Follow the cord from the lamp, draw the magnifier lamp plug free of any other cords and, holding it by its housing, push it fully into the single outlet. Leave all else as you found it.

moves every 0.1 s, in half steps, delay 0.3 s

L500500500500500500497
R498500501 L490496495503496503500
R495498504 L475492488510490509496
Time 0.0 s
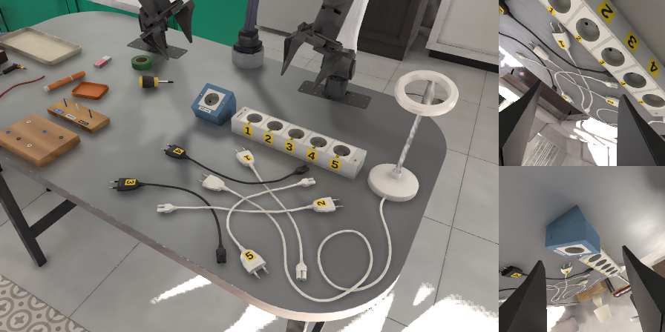C542 R457621491556581483566468568075 L529620452467584456593537500075

R487496507 L458498477524482513500
R479492512 L444506462541470515497
R468486518 L424512442555460517500
R457480523 L409520422568450519496
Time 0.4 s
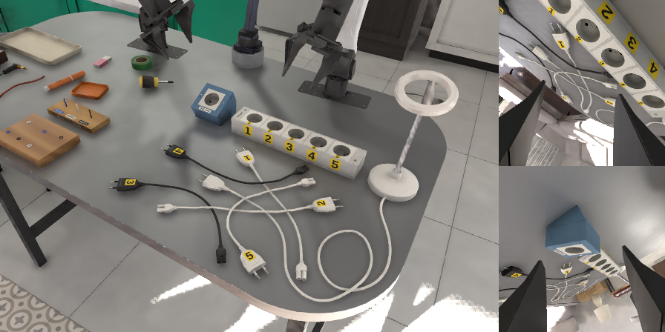C542 R456621491556581483566468568075 L529621452467584458593537502068

R453474529 L398528402577442520500
R450470532 L394538387583434520497
R452468534 L388544374585428519500
R452468534 L383552367583426520497
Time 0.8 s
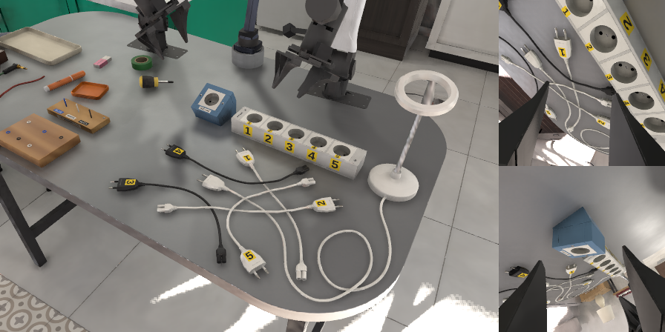C542 R453621492555582483567469567075 L521623444469591472590538524061

R458466532 L384560363579426519500
R464466530 L389568365572430519496
R470466523 L400570378562438519500
R477470519 L414570394550448516497
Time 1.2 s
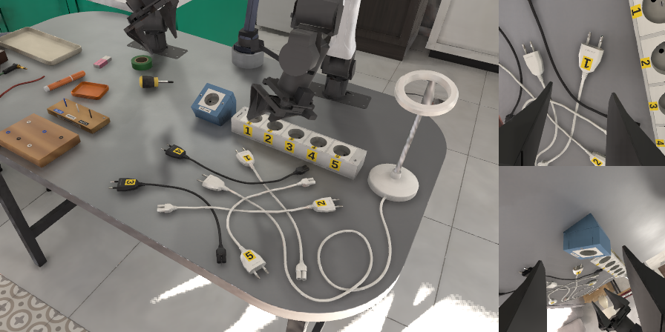C542 R446620495554582484568468566075 L506629426468594495577529557055

R486474514 L432560422539460514500
R493478509 L447546446529472511500
L464530470522480507500
hold
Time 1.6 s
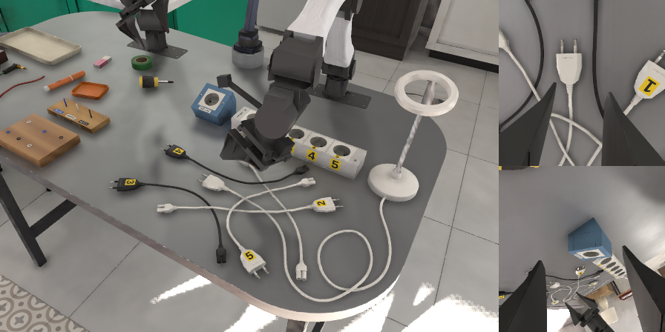C542 R441618498555582484568468566075 L493639408461592509558518579048

R500480500
hold
L494504500
L496508506510496499500
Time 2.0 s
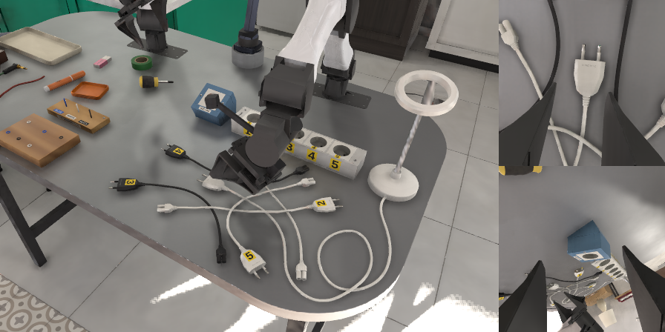C542 R441617499555582486567467567075 L488644403457590512551513585048

L499516515519496493500
L501530521527494486500
L501546521533490480500
L500560517535490479500
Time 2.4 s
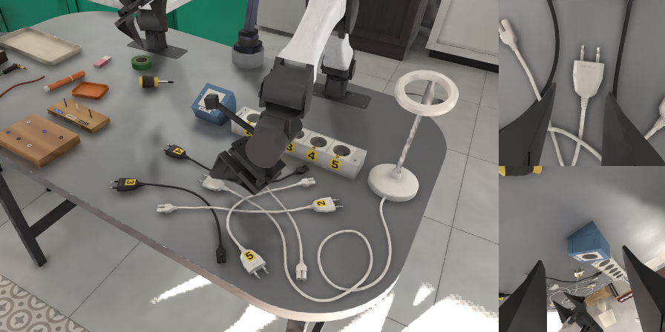C542 R441617499555582486567467567075 L488644403457590512550512586048

L496568514534490477500
L494562508529490479500
L495548504
L497532503
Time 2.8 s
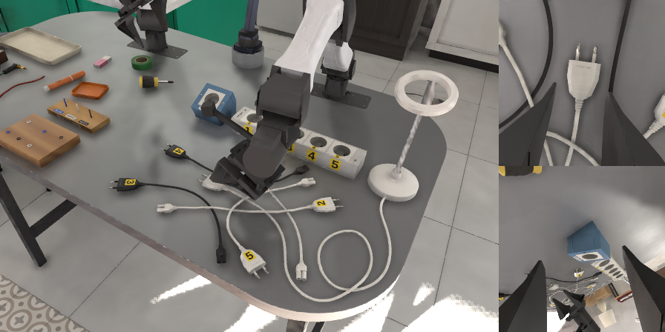C542 R441617499555582486567467567075 L487647404461590521548500588048

hold
L500520506508498493500
hold
hold
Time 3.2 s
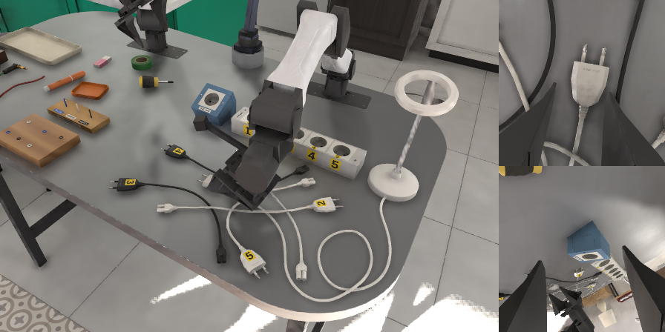C542 R441617499555582486567467567075 L487652403465590527545491589048

L499522509
L496526512506500494500
L494528513504500494500
L496530512502500493500
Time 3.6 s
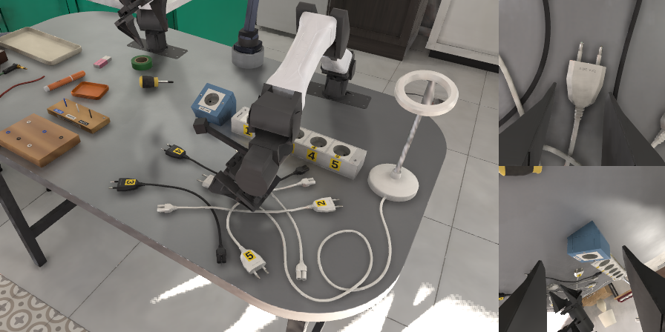C542 R440617499555582486567467567075 L486652403465590527544491589048

L501530510500500489500
L505532509
hold
hold
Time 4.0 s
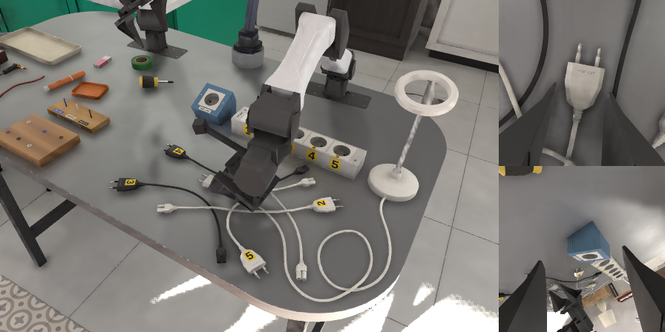C542 R440617499555582486567467567075 L486652404465590527544491589048

hold
L496506501497500499500
L492498501496502501500
L490498501
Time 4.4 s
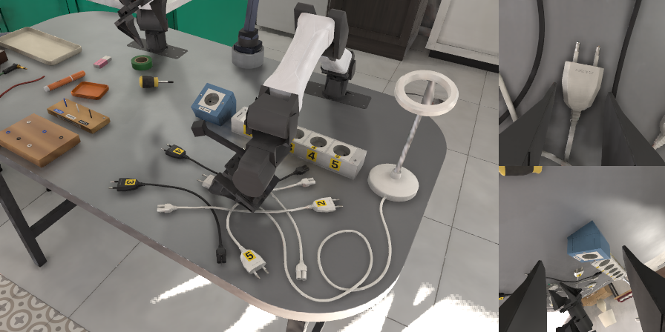C542 R440617499555582486567467567075 L487654404468591527544490589048

L490498501
L492510507501502497500
L493522511503502497500
L494524513505502496500
L496526512
hold
hold
L491512510505500502500
L488500508505500507500
L488498508
L488496508
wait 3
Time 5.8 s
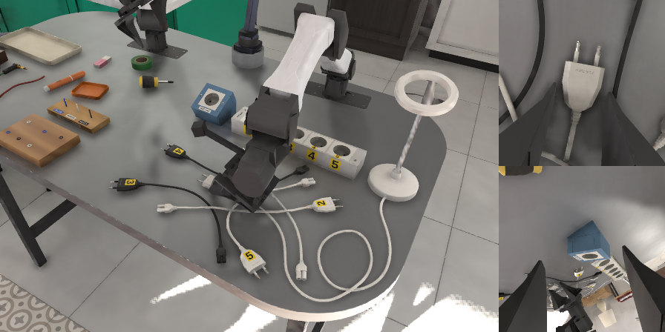C542 R440617499555582486567467567075 L486654404467591527544490589048

L492520513506502500500
L493536517509502497460
L494540519509502497460
L494540519509502497460
hold
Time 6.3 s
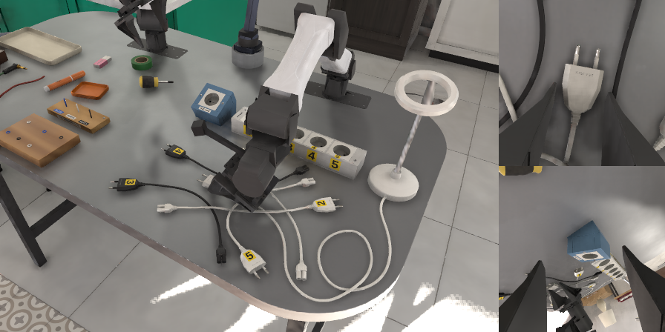C542 R440617499555582486567467567075 L486653404466590527544490589048

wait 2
L495520517504506492500
L492504513496512489500
L484494514487524488500
L473482514475534488500
L459458510461542492500
L456442507453546498500
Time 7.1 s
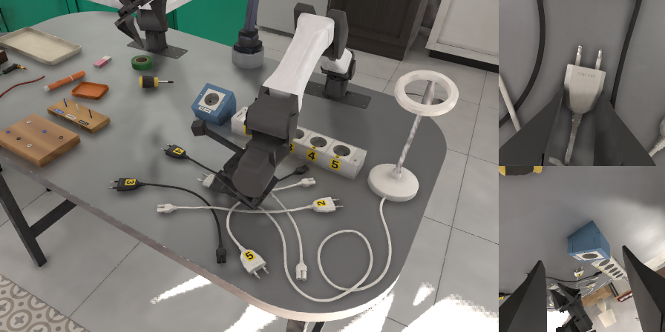C542 R440617499555582486567467567075 L486654405466590528545489589034

L460436512450548496500
L464434517447550495500
L464430525447552495500
L465432533447554493500
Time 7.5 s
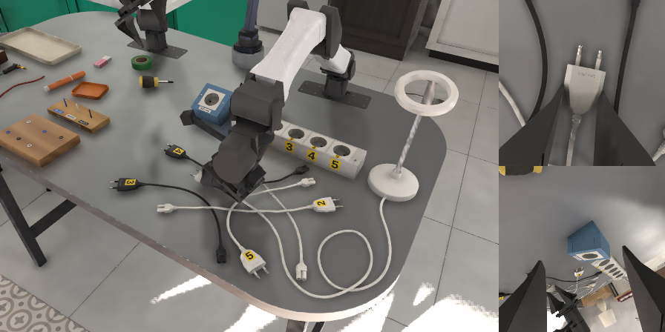C542 R440617499555582485567467567075 L481652406473594523556495583034

L471444544450556490500
L478452552451556487500
L486454558451556487500
L491450560449556488500
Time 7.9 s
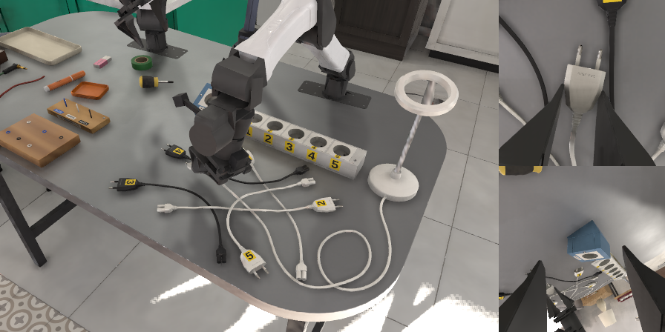C542 R440617499555582485567467567075 L476645410478597509571510570034

L495446563449556488500
L495444563448554491500
L497448563450554490500
L501454563451552492500
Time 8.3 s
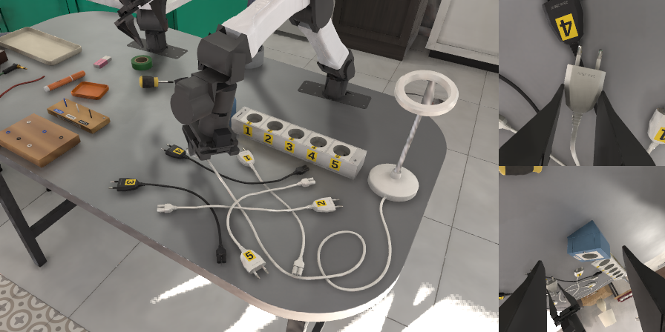C542 R440617499555582485567467567075 L474641419484599498586515549034

L504454564452550491500
L507452563452550491500
L509452562452550491500
L511452562451550492500
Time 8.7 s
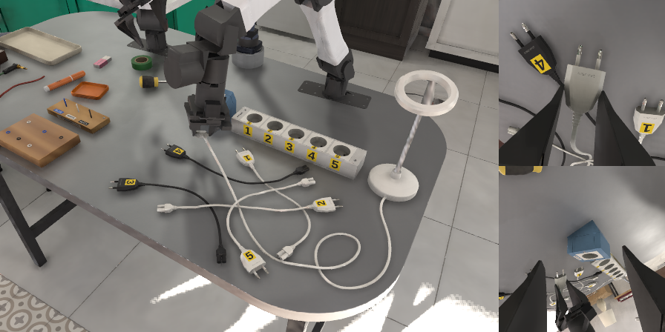C542 R440617499555582485567467567075 L473636430486598484595518525034

L513458561451550492500
L512460559451550494500
L509466556451550494500
L505470551452548496500
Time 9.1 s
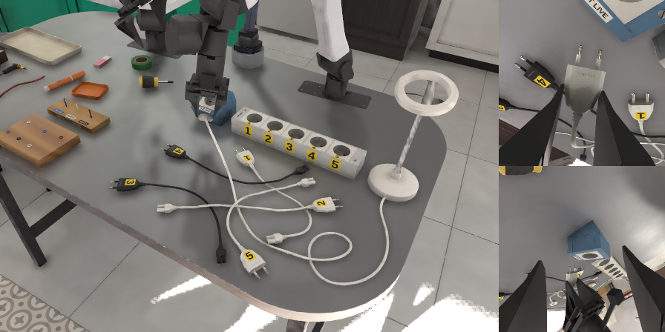C542 R440617499555582485567467567075 L474631440485595471599516502034

L503478550454548495500
L502486548458546496500
L503494544465540495500
L504498535471532495500
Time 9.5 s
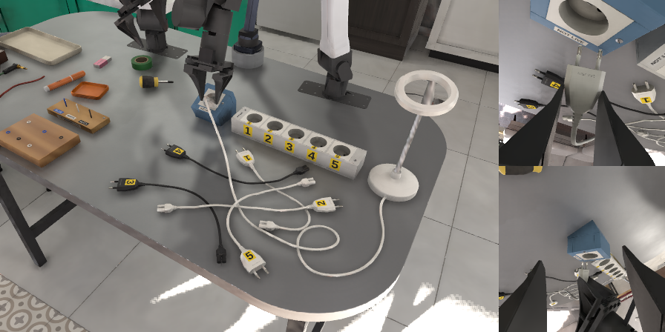C542 R440617499555582485567467567075 L477629451481589459597511478034

L502498523478522497500
hold
L498492501488508502500
hold
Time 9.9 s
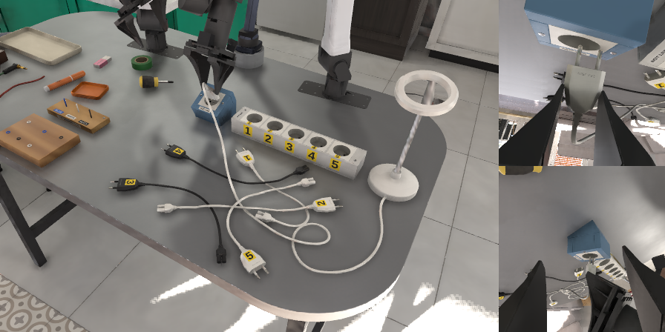C542 R440617499555582485567467567075 L478629458475584451591503459034

hold
L489476493
hold
hold
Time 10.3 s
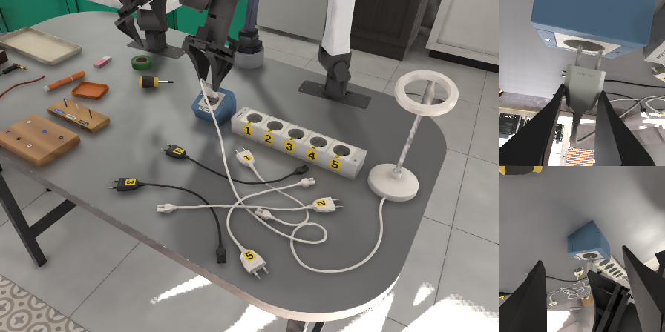C542 R440617499555582485567467567075 L480631461476583450589498454034

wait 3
L484488503496502514500
L485498512500502517500
L487504511
L494508513498502513500
L495506510
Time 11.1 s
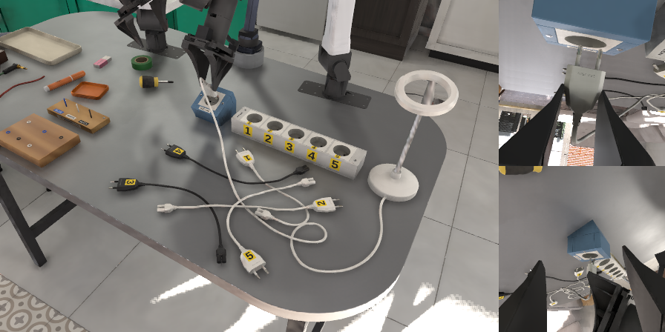C542 R440617499555582485567467567075 L480632461476583450589498454034

hold
hold
hold
L489488506499500509500
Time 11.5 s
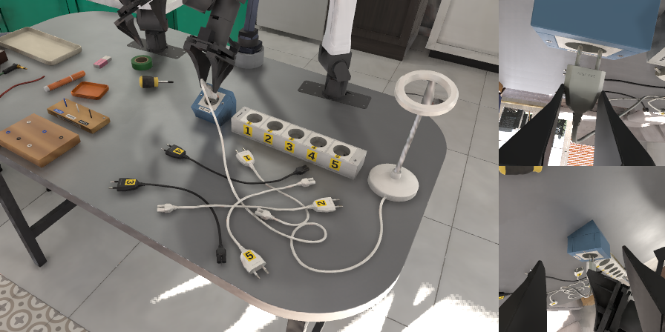C542 R440617499555582485567467567075 L480634461474582449589500454034

hold
L491490505498500507500
L491490505496498508500
L492492503495498510500
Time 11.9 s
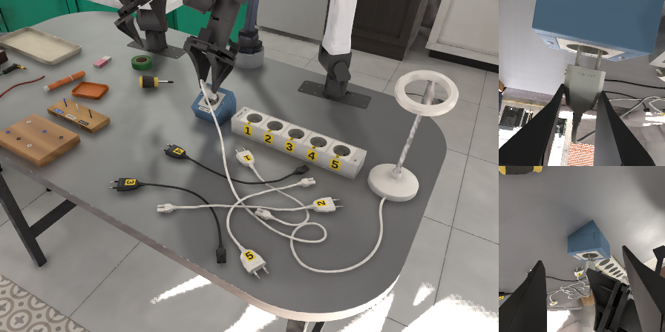C542 R440617499555582485567467567075 L480634461473582449589501453034

L491496505493498511500
L494498506
L494500506
L494498506
L493498505
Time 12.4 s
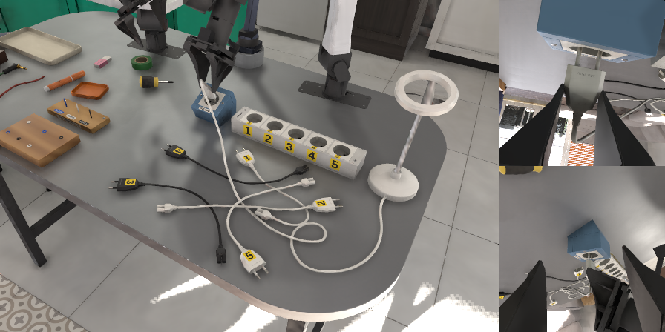C542 R440617499555582485567467567075 L479634462472581449588501453034

L500502506496498506500
L508510510499500503500
L514514514500500500500
L514512514
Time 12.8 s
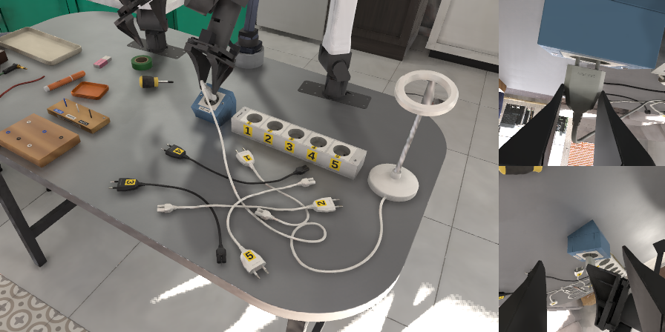C542 R440617499555582485567467567075 L479635463471581448588501453034

hold
hold
hold
L531524529512504485500
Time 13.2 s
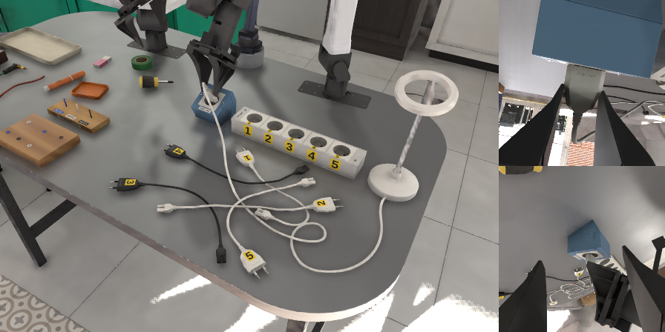C542 R440617499555582485567467567075 L480637463472580447589501454034

L557546548520508474500
L583564568530510460500
L611582588541512447500
L640596608551514433500
L670610627560514422500
L693616644568516410500
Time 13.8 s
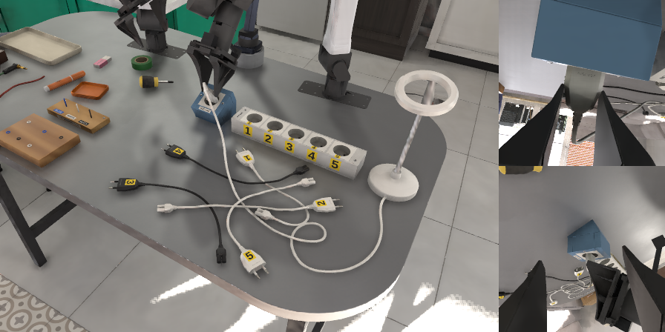C542 R440617499555582485567467567075 L481637463472580447589500453034

L721622664577516399500
L748632688587516385500
L767638705593516378500
L744636694588516389500
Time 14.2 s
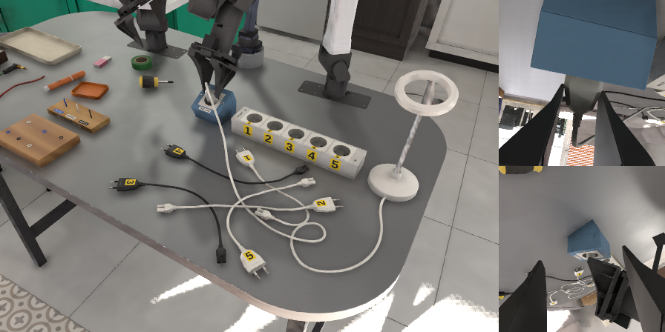C542 R440617499555582485567467567075 L483639464474582449588499453034

L712632676578516403500
L679614653568514417500
L648602631558514431500
L621590608548512443500
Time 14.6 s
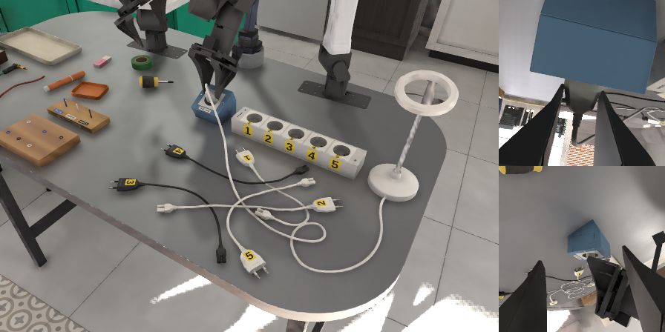C542 R440617499555582485567467567075 L484642464477582448588496453034

L592576588539510454500
L566556568529508467500
L542534547518506479500
L521516529509502490500
L495496510501500502500
L476478493492498513500
L461464480486496520500
L459462479485496522500
hold
L460462478
hold
L464466481485498518500
L476482492491500512500
L490498501497502503519
L492500503498502501500
L493502505
hold
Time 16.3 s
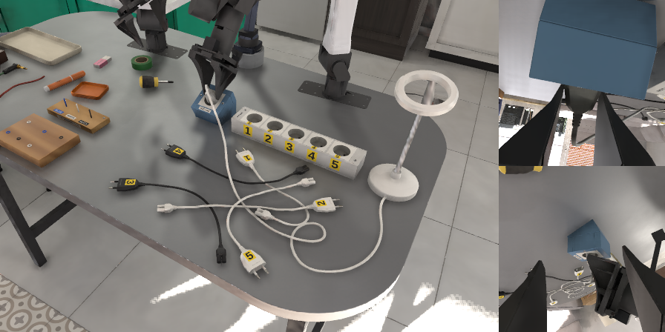C542 R440617499555582485567467567075 L481640465471581448589502454034

L498502505
L499492504
L502480506
L503456509
L508430516
L509400526
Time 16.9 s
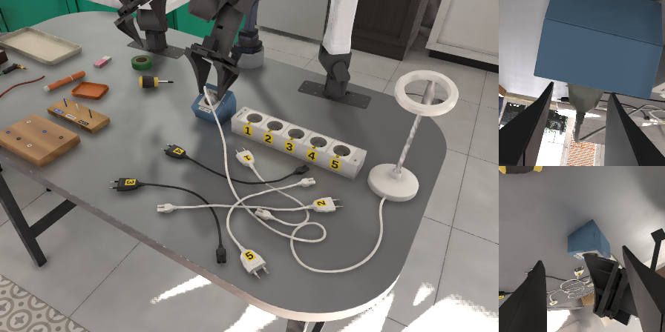C542 R440617499555582485567467567075 L480640465471580448588502453053

L515378537
L524376545
L534388548
L538412542
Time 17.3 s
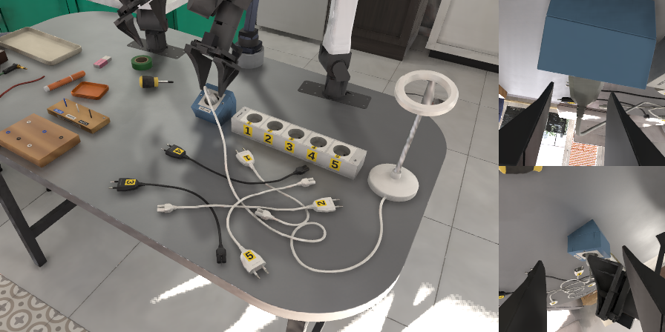C542 R440617499555582485567467567075 L481636466471581449588501452053

L539438533
L533458522
hold
hold
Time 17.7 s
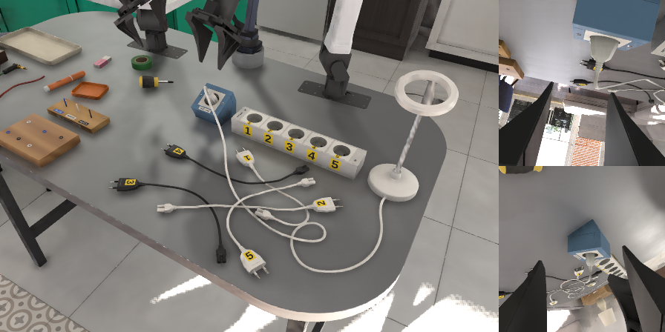C542 R440617499555582485567467567075 L481621472467579449587504451053

L511480502
L504480501499500503497
L498476501506516504500
L493472498517534505500
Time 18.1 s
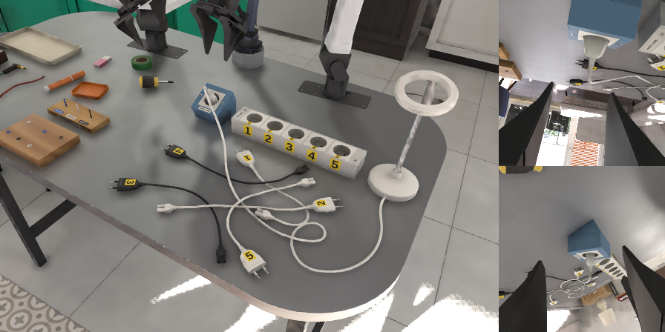C542 R440617499555582485567467567075 L485618474471581449588501452053

L502466482522552503500
L513462459526566501495
L523466420523576500500
L531474388521582499500
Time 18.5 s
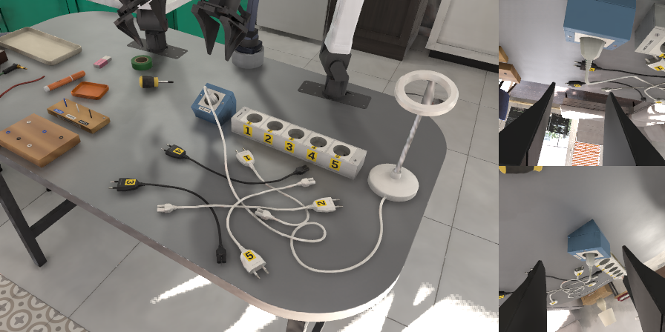C542 R440617499555582485567467567075 L486619474472583451587500451050

L538488362516588498500
L542504348510590499495
L541526346508592497500
L542548348508594497500
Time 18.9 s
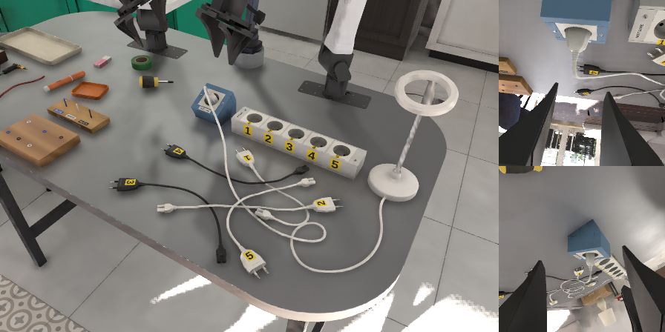C542 R440617499555582485567467567075 L490617466468589467576504435045

L542558348507592502500
L539562346506590506495
L539566346505588513500
L539572351502584518500
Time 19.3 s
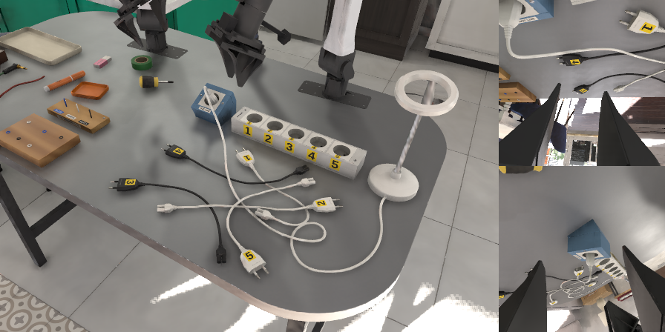C542 R440617499555582485567467567075 L497618443463591481555505417040

L538576353498582524500
L537580358493578528495
L535584358488572532500
L534588361484564533500
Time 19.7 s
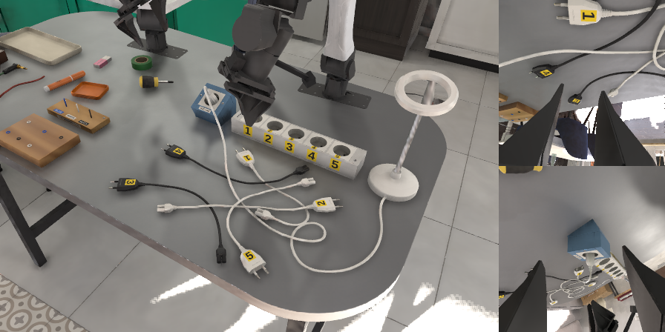C542 R440617499555582485567467567075 L503627421459591496528508404035

L532580372481554530500
L529570390482544527496
L523554416483534523500
L516538437487526517500
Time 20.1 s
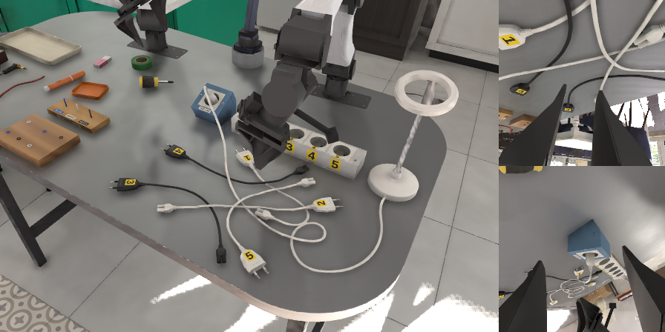C542 R440617499555582485567467567075 L509638401451587506501507400030

L508524461
hold
hold
L499512503502506506500
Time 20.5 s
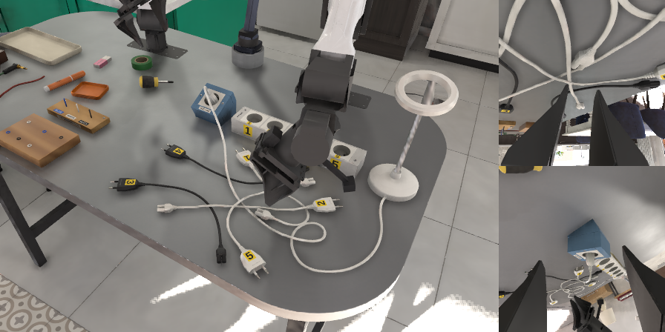C542 R440617499555582485567467567075 L514646386444583507486498401026

hold
hold
L494520508508500497500
L488524515510500492500
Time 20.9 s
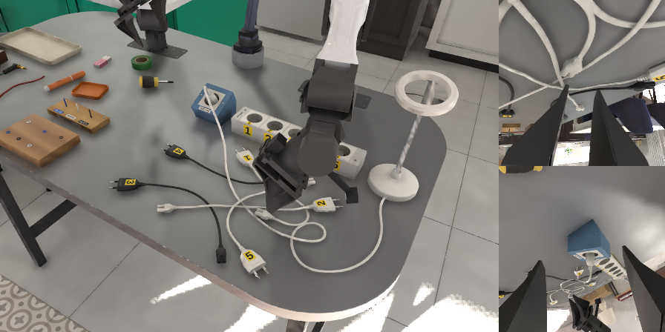C542 R440617499555582485567467567075 L514646383442581506481494402026

L485534518513500489500
L486546522516500486500
L485554522516500486500
L486558522517502488500
L491552516
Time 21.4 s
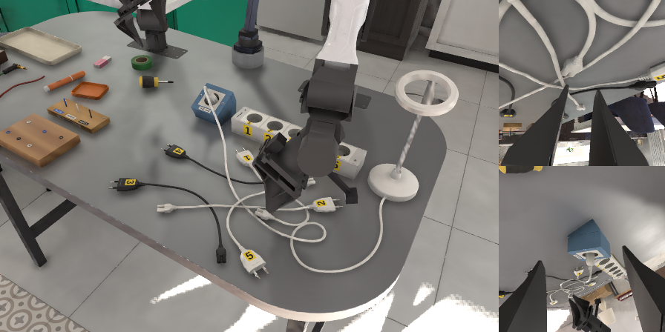C542 R440617499555582485567467567075 L513646384442581507480495402026

L495542510512500492500
L498532505
hold
L498524507506500494500
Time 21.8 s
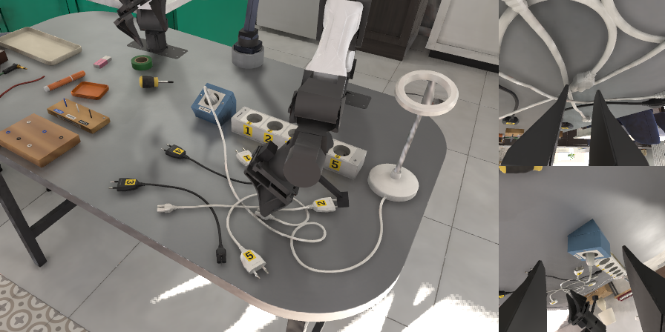C542 R440617499555582485567467567075 L511652386446583513479501402026

hold
L498524507
L500526506
L504530505506498494496
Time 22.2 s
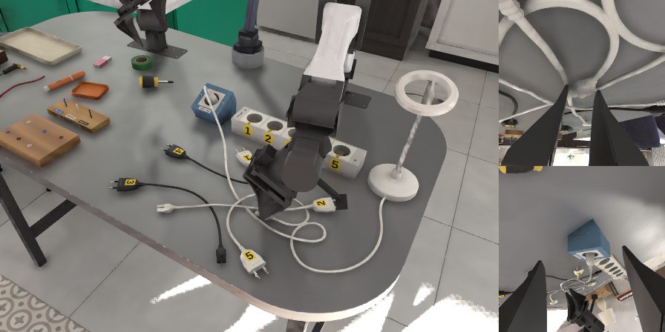C542 R440617499555582485567467567075 L511653386446583514479503402026

hold
L504530505506498494496
hold
L504530505506500494496
hold
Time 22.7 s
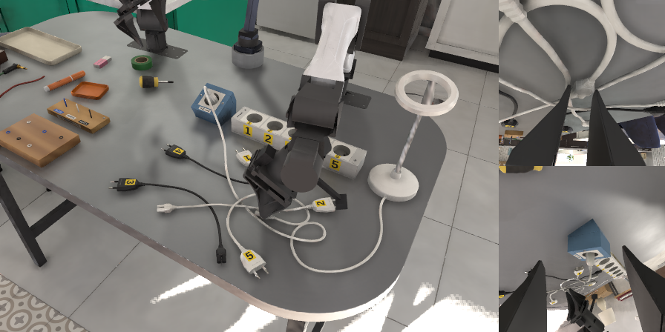C542 R440617499555582485567467567075 L511653386446583514480503402019

L504530505506500494496
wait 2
L513512512512488487500
L520498514520474478500
L526486501519456470500
L526476478515438465500
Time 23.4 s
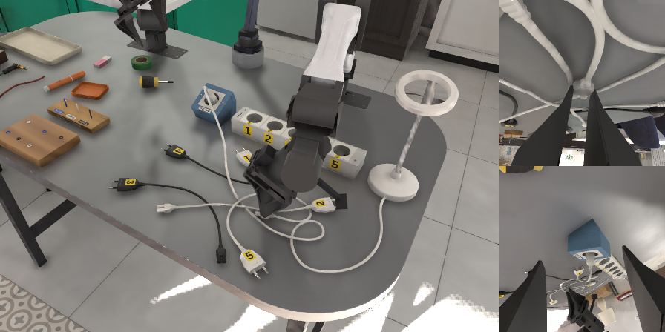C542 R440617499555582485567468567075 L511653386446583514480503402017

L523472452505424465500
L524480434495412468500
L529480431491406474500
L537482436490402478500
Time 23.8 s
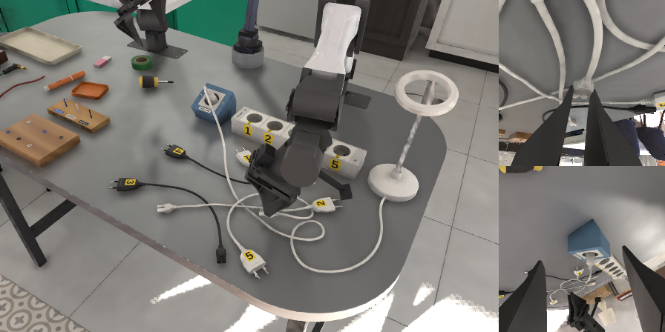C542 R440617499555582485567468567075 L513651385452587511494509401017

L540498444493400479500
L540504450493402481500
L537496449489400487500
L535488448486398490500
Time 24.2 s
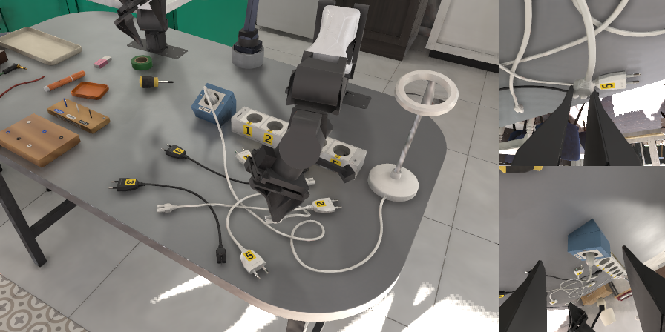C542 R440617499555582485567468567075 L516648377461592494530506405017

L532496440480396492500
L529512432478396493500
L533528437483398495500
L538534444487400498500
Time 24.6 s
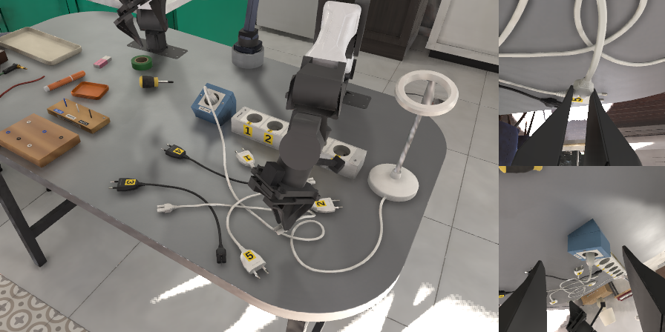C542 R440617499555582485567468567075 L521652374474595483563503422017

L530506417471404508500
L522474386455408516500
L521470395455416518500
L521472416462426518500
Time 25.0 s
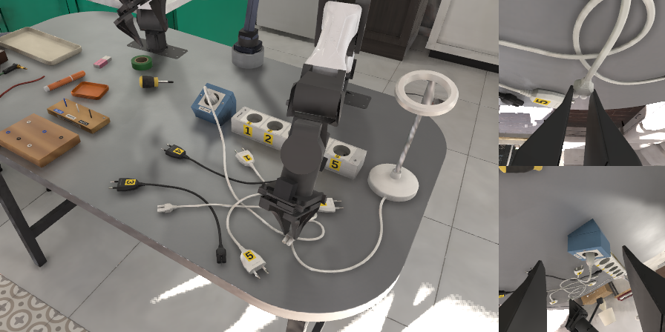C542 R440617499555582485567468567075 L523651367486593467588497452017

L522484441470440512500
L527518480490456508500
L523512494
hold
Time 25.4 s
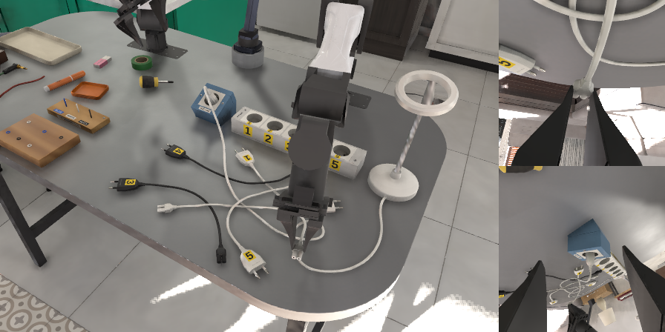C542 R440617499555582485567468567075 L525648356493586450598497480017

hold
hold
hold
L512510487497496497500
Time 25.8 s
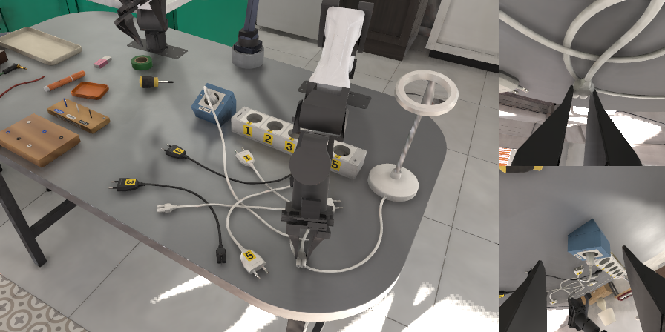C542 R440617499555582485567468567075 L526651355498584446600500496017

L514522480496500495500
L516530473496500495500
L516522461490500495500
L516512456
L517508458487498498500
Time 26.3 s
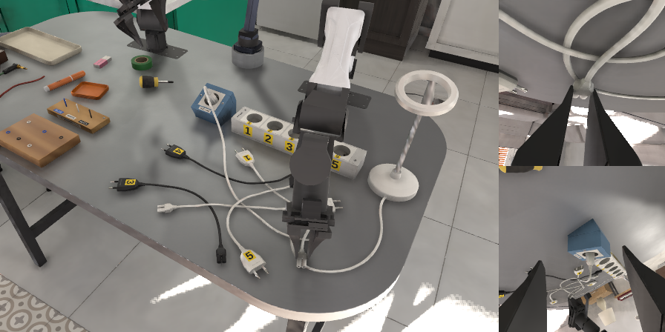C542 R440617499555582485567468567075 L526650354498583445600500497017

hold
L517514475
hold
hold
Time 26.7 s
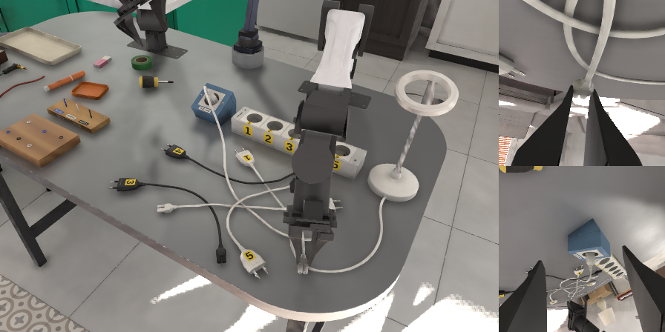C542 R440617499555582485567468567075 L527651351498582443600500496017

hold
hold
hold
L513524489499500496500
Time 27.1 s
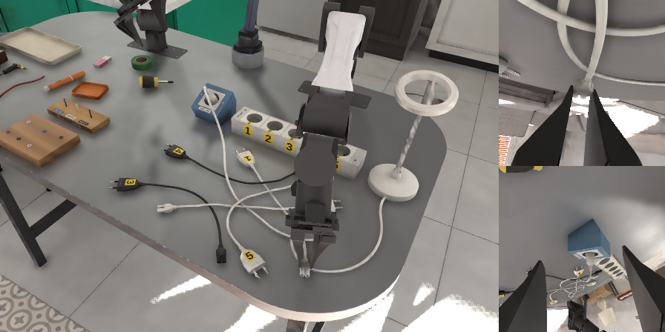C542 R440617499555582485567468567075 L527652350498582442600500497017

L515536495502498495500
L516544497504498494500
L516546497505498496513
hold
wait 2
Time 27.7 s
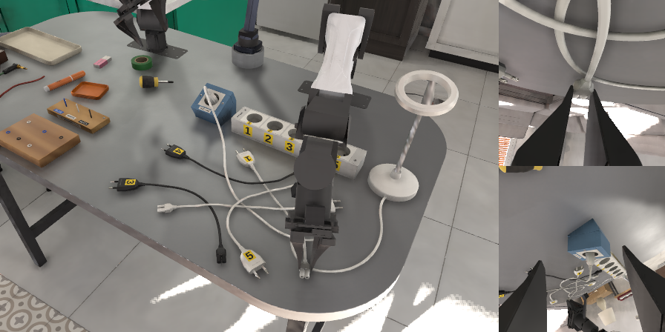C542 R440617499555582485567468567075 L528653351499582443600499497017

L514520493
L515510501505498496500
L515492507507498495500
L512442511501500496500
L507388513493500498500
L508362529489500500500
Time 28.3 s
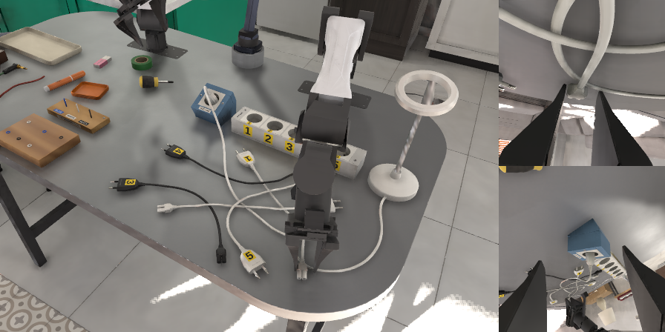C542 R440617499555582485567468567075 L528655351499583444600499497030

L512338551485500501500
L514348578490498501500
L518374593
L517414585
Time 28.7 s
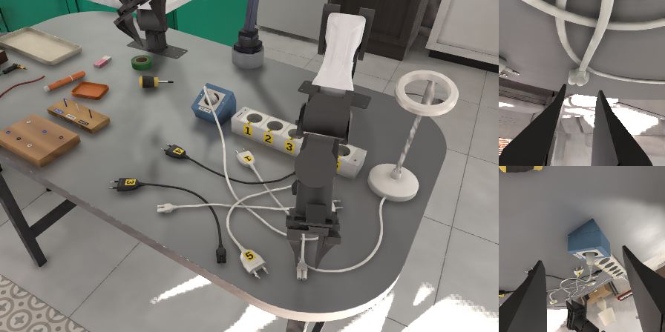C542 R440617499555582485567468567075 L528651352499583445600499497030

L514452569500498500500
L508480546
hold
hold
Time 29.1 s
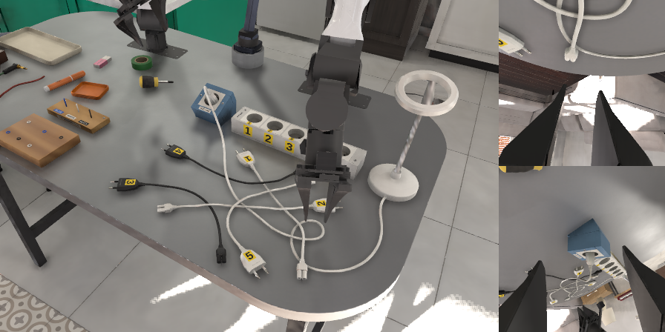C542 R440617499555582485567468567075 L530631363498581442600500497030

hold
L498494511
hold
L498504507504498499500
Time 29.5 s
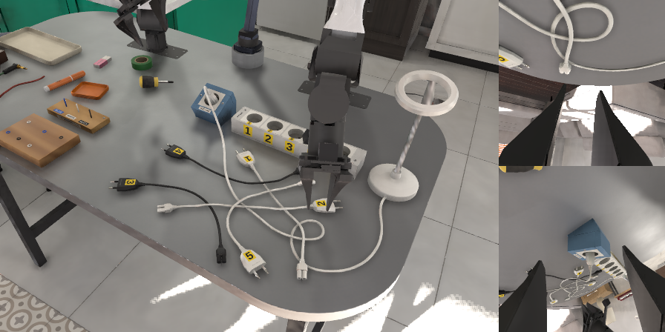C542 R440617499555582485567468567075 L531630367498581442600500497030

hold
L496502501
hold
hold
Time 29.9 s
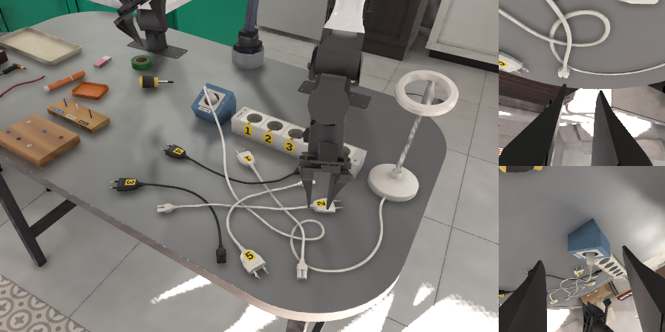C542 R440617499555582485567468567075 L532629369498581441600500497030

hold
L495500498
hold
hold
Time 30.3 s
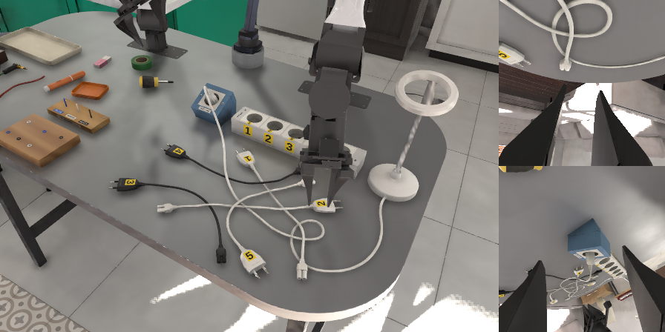C542 R440617499555582485567468567075 L532629369499581442600499497030

hold
hold
hold
hold
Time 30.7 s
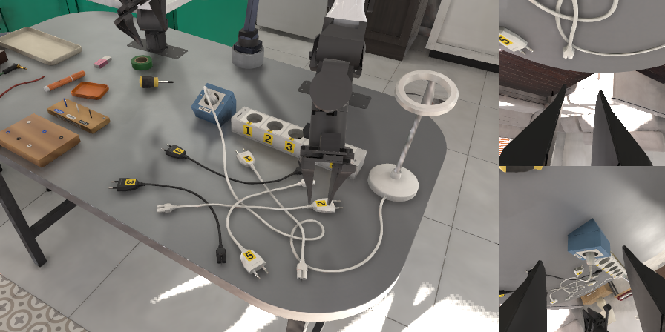C542 R440617499555582485567468567075 L532629369499582442600499497030

done
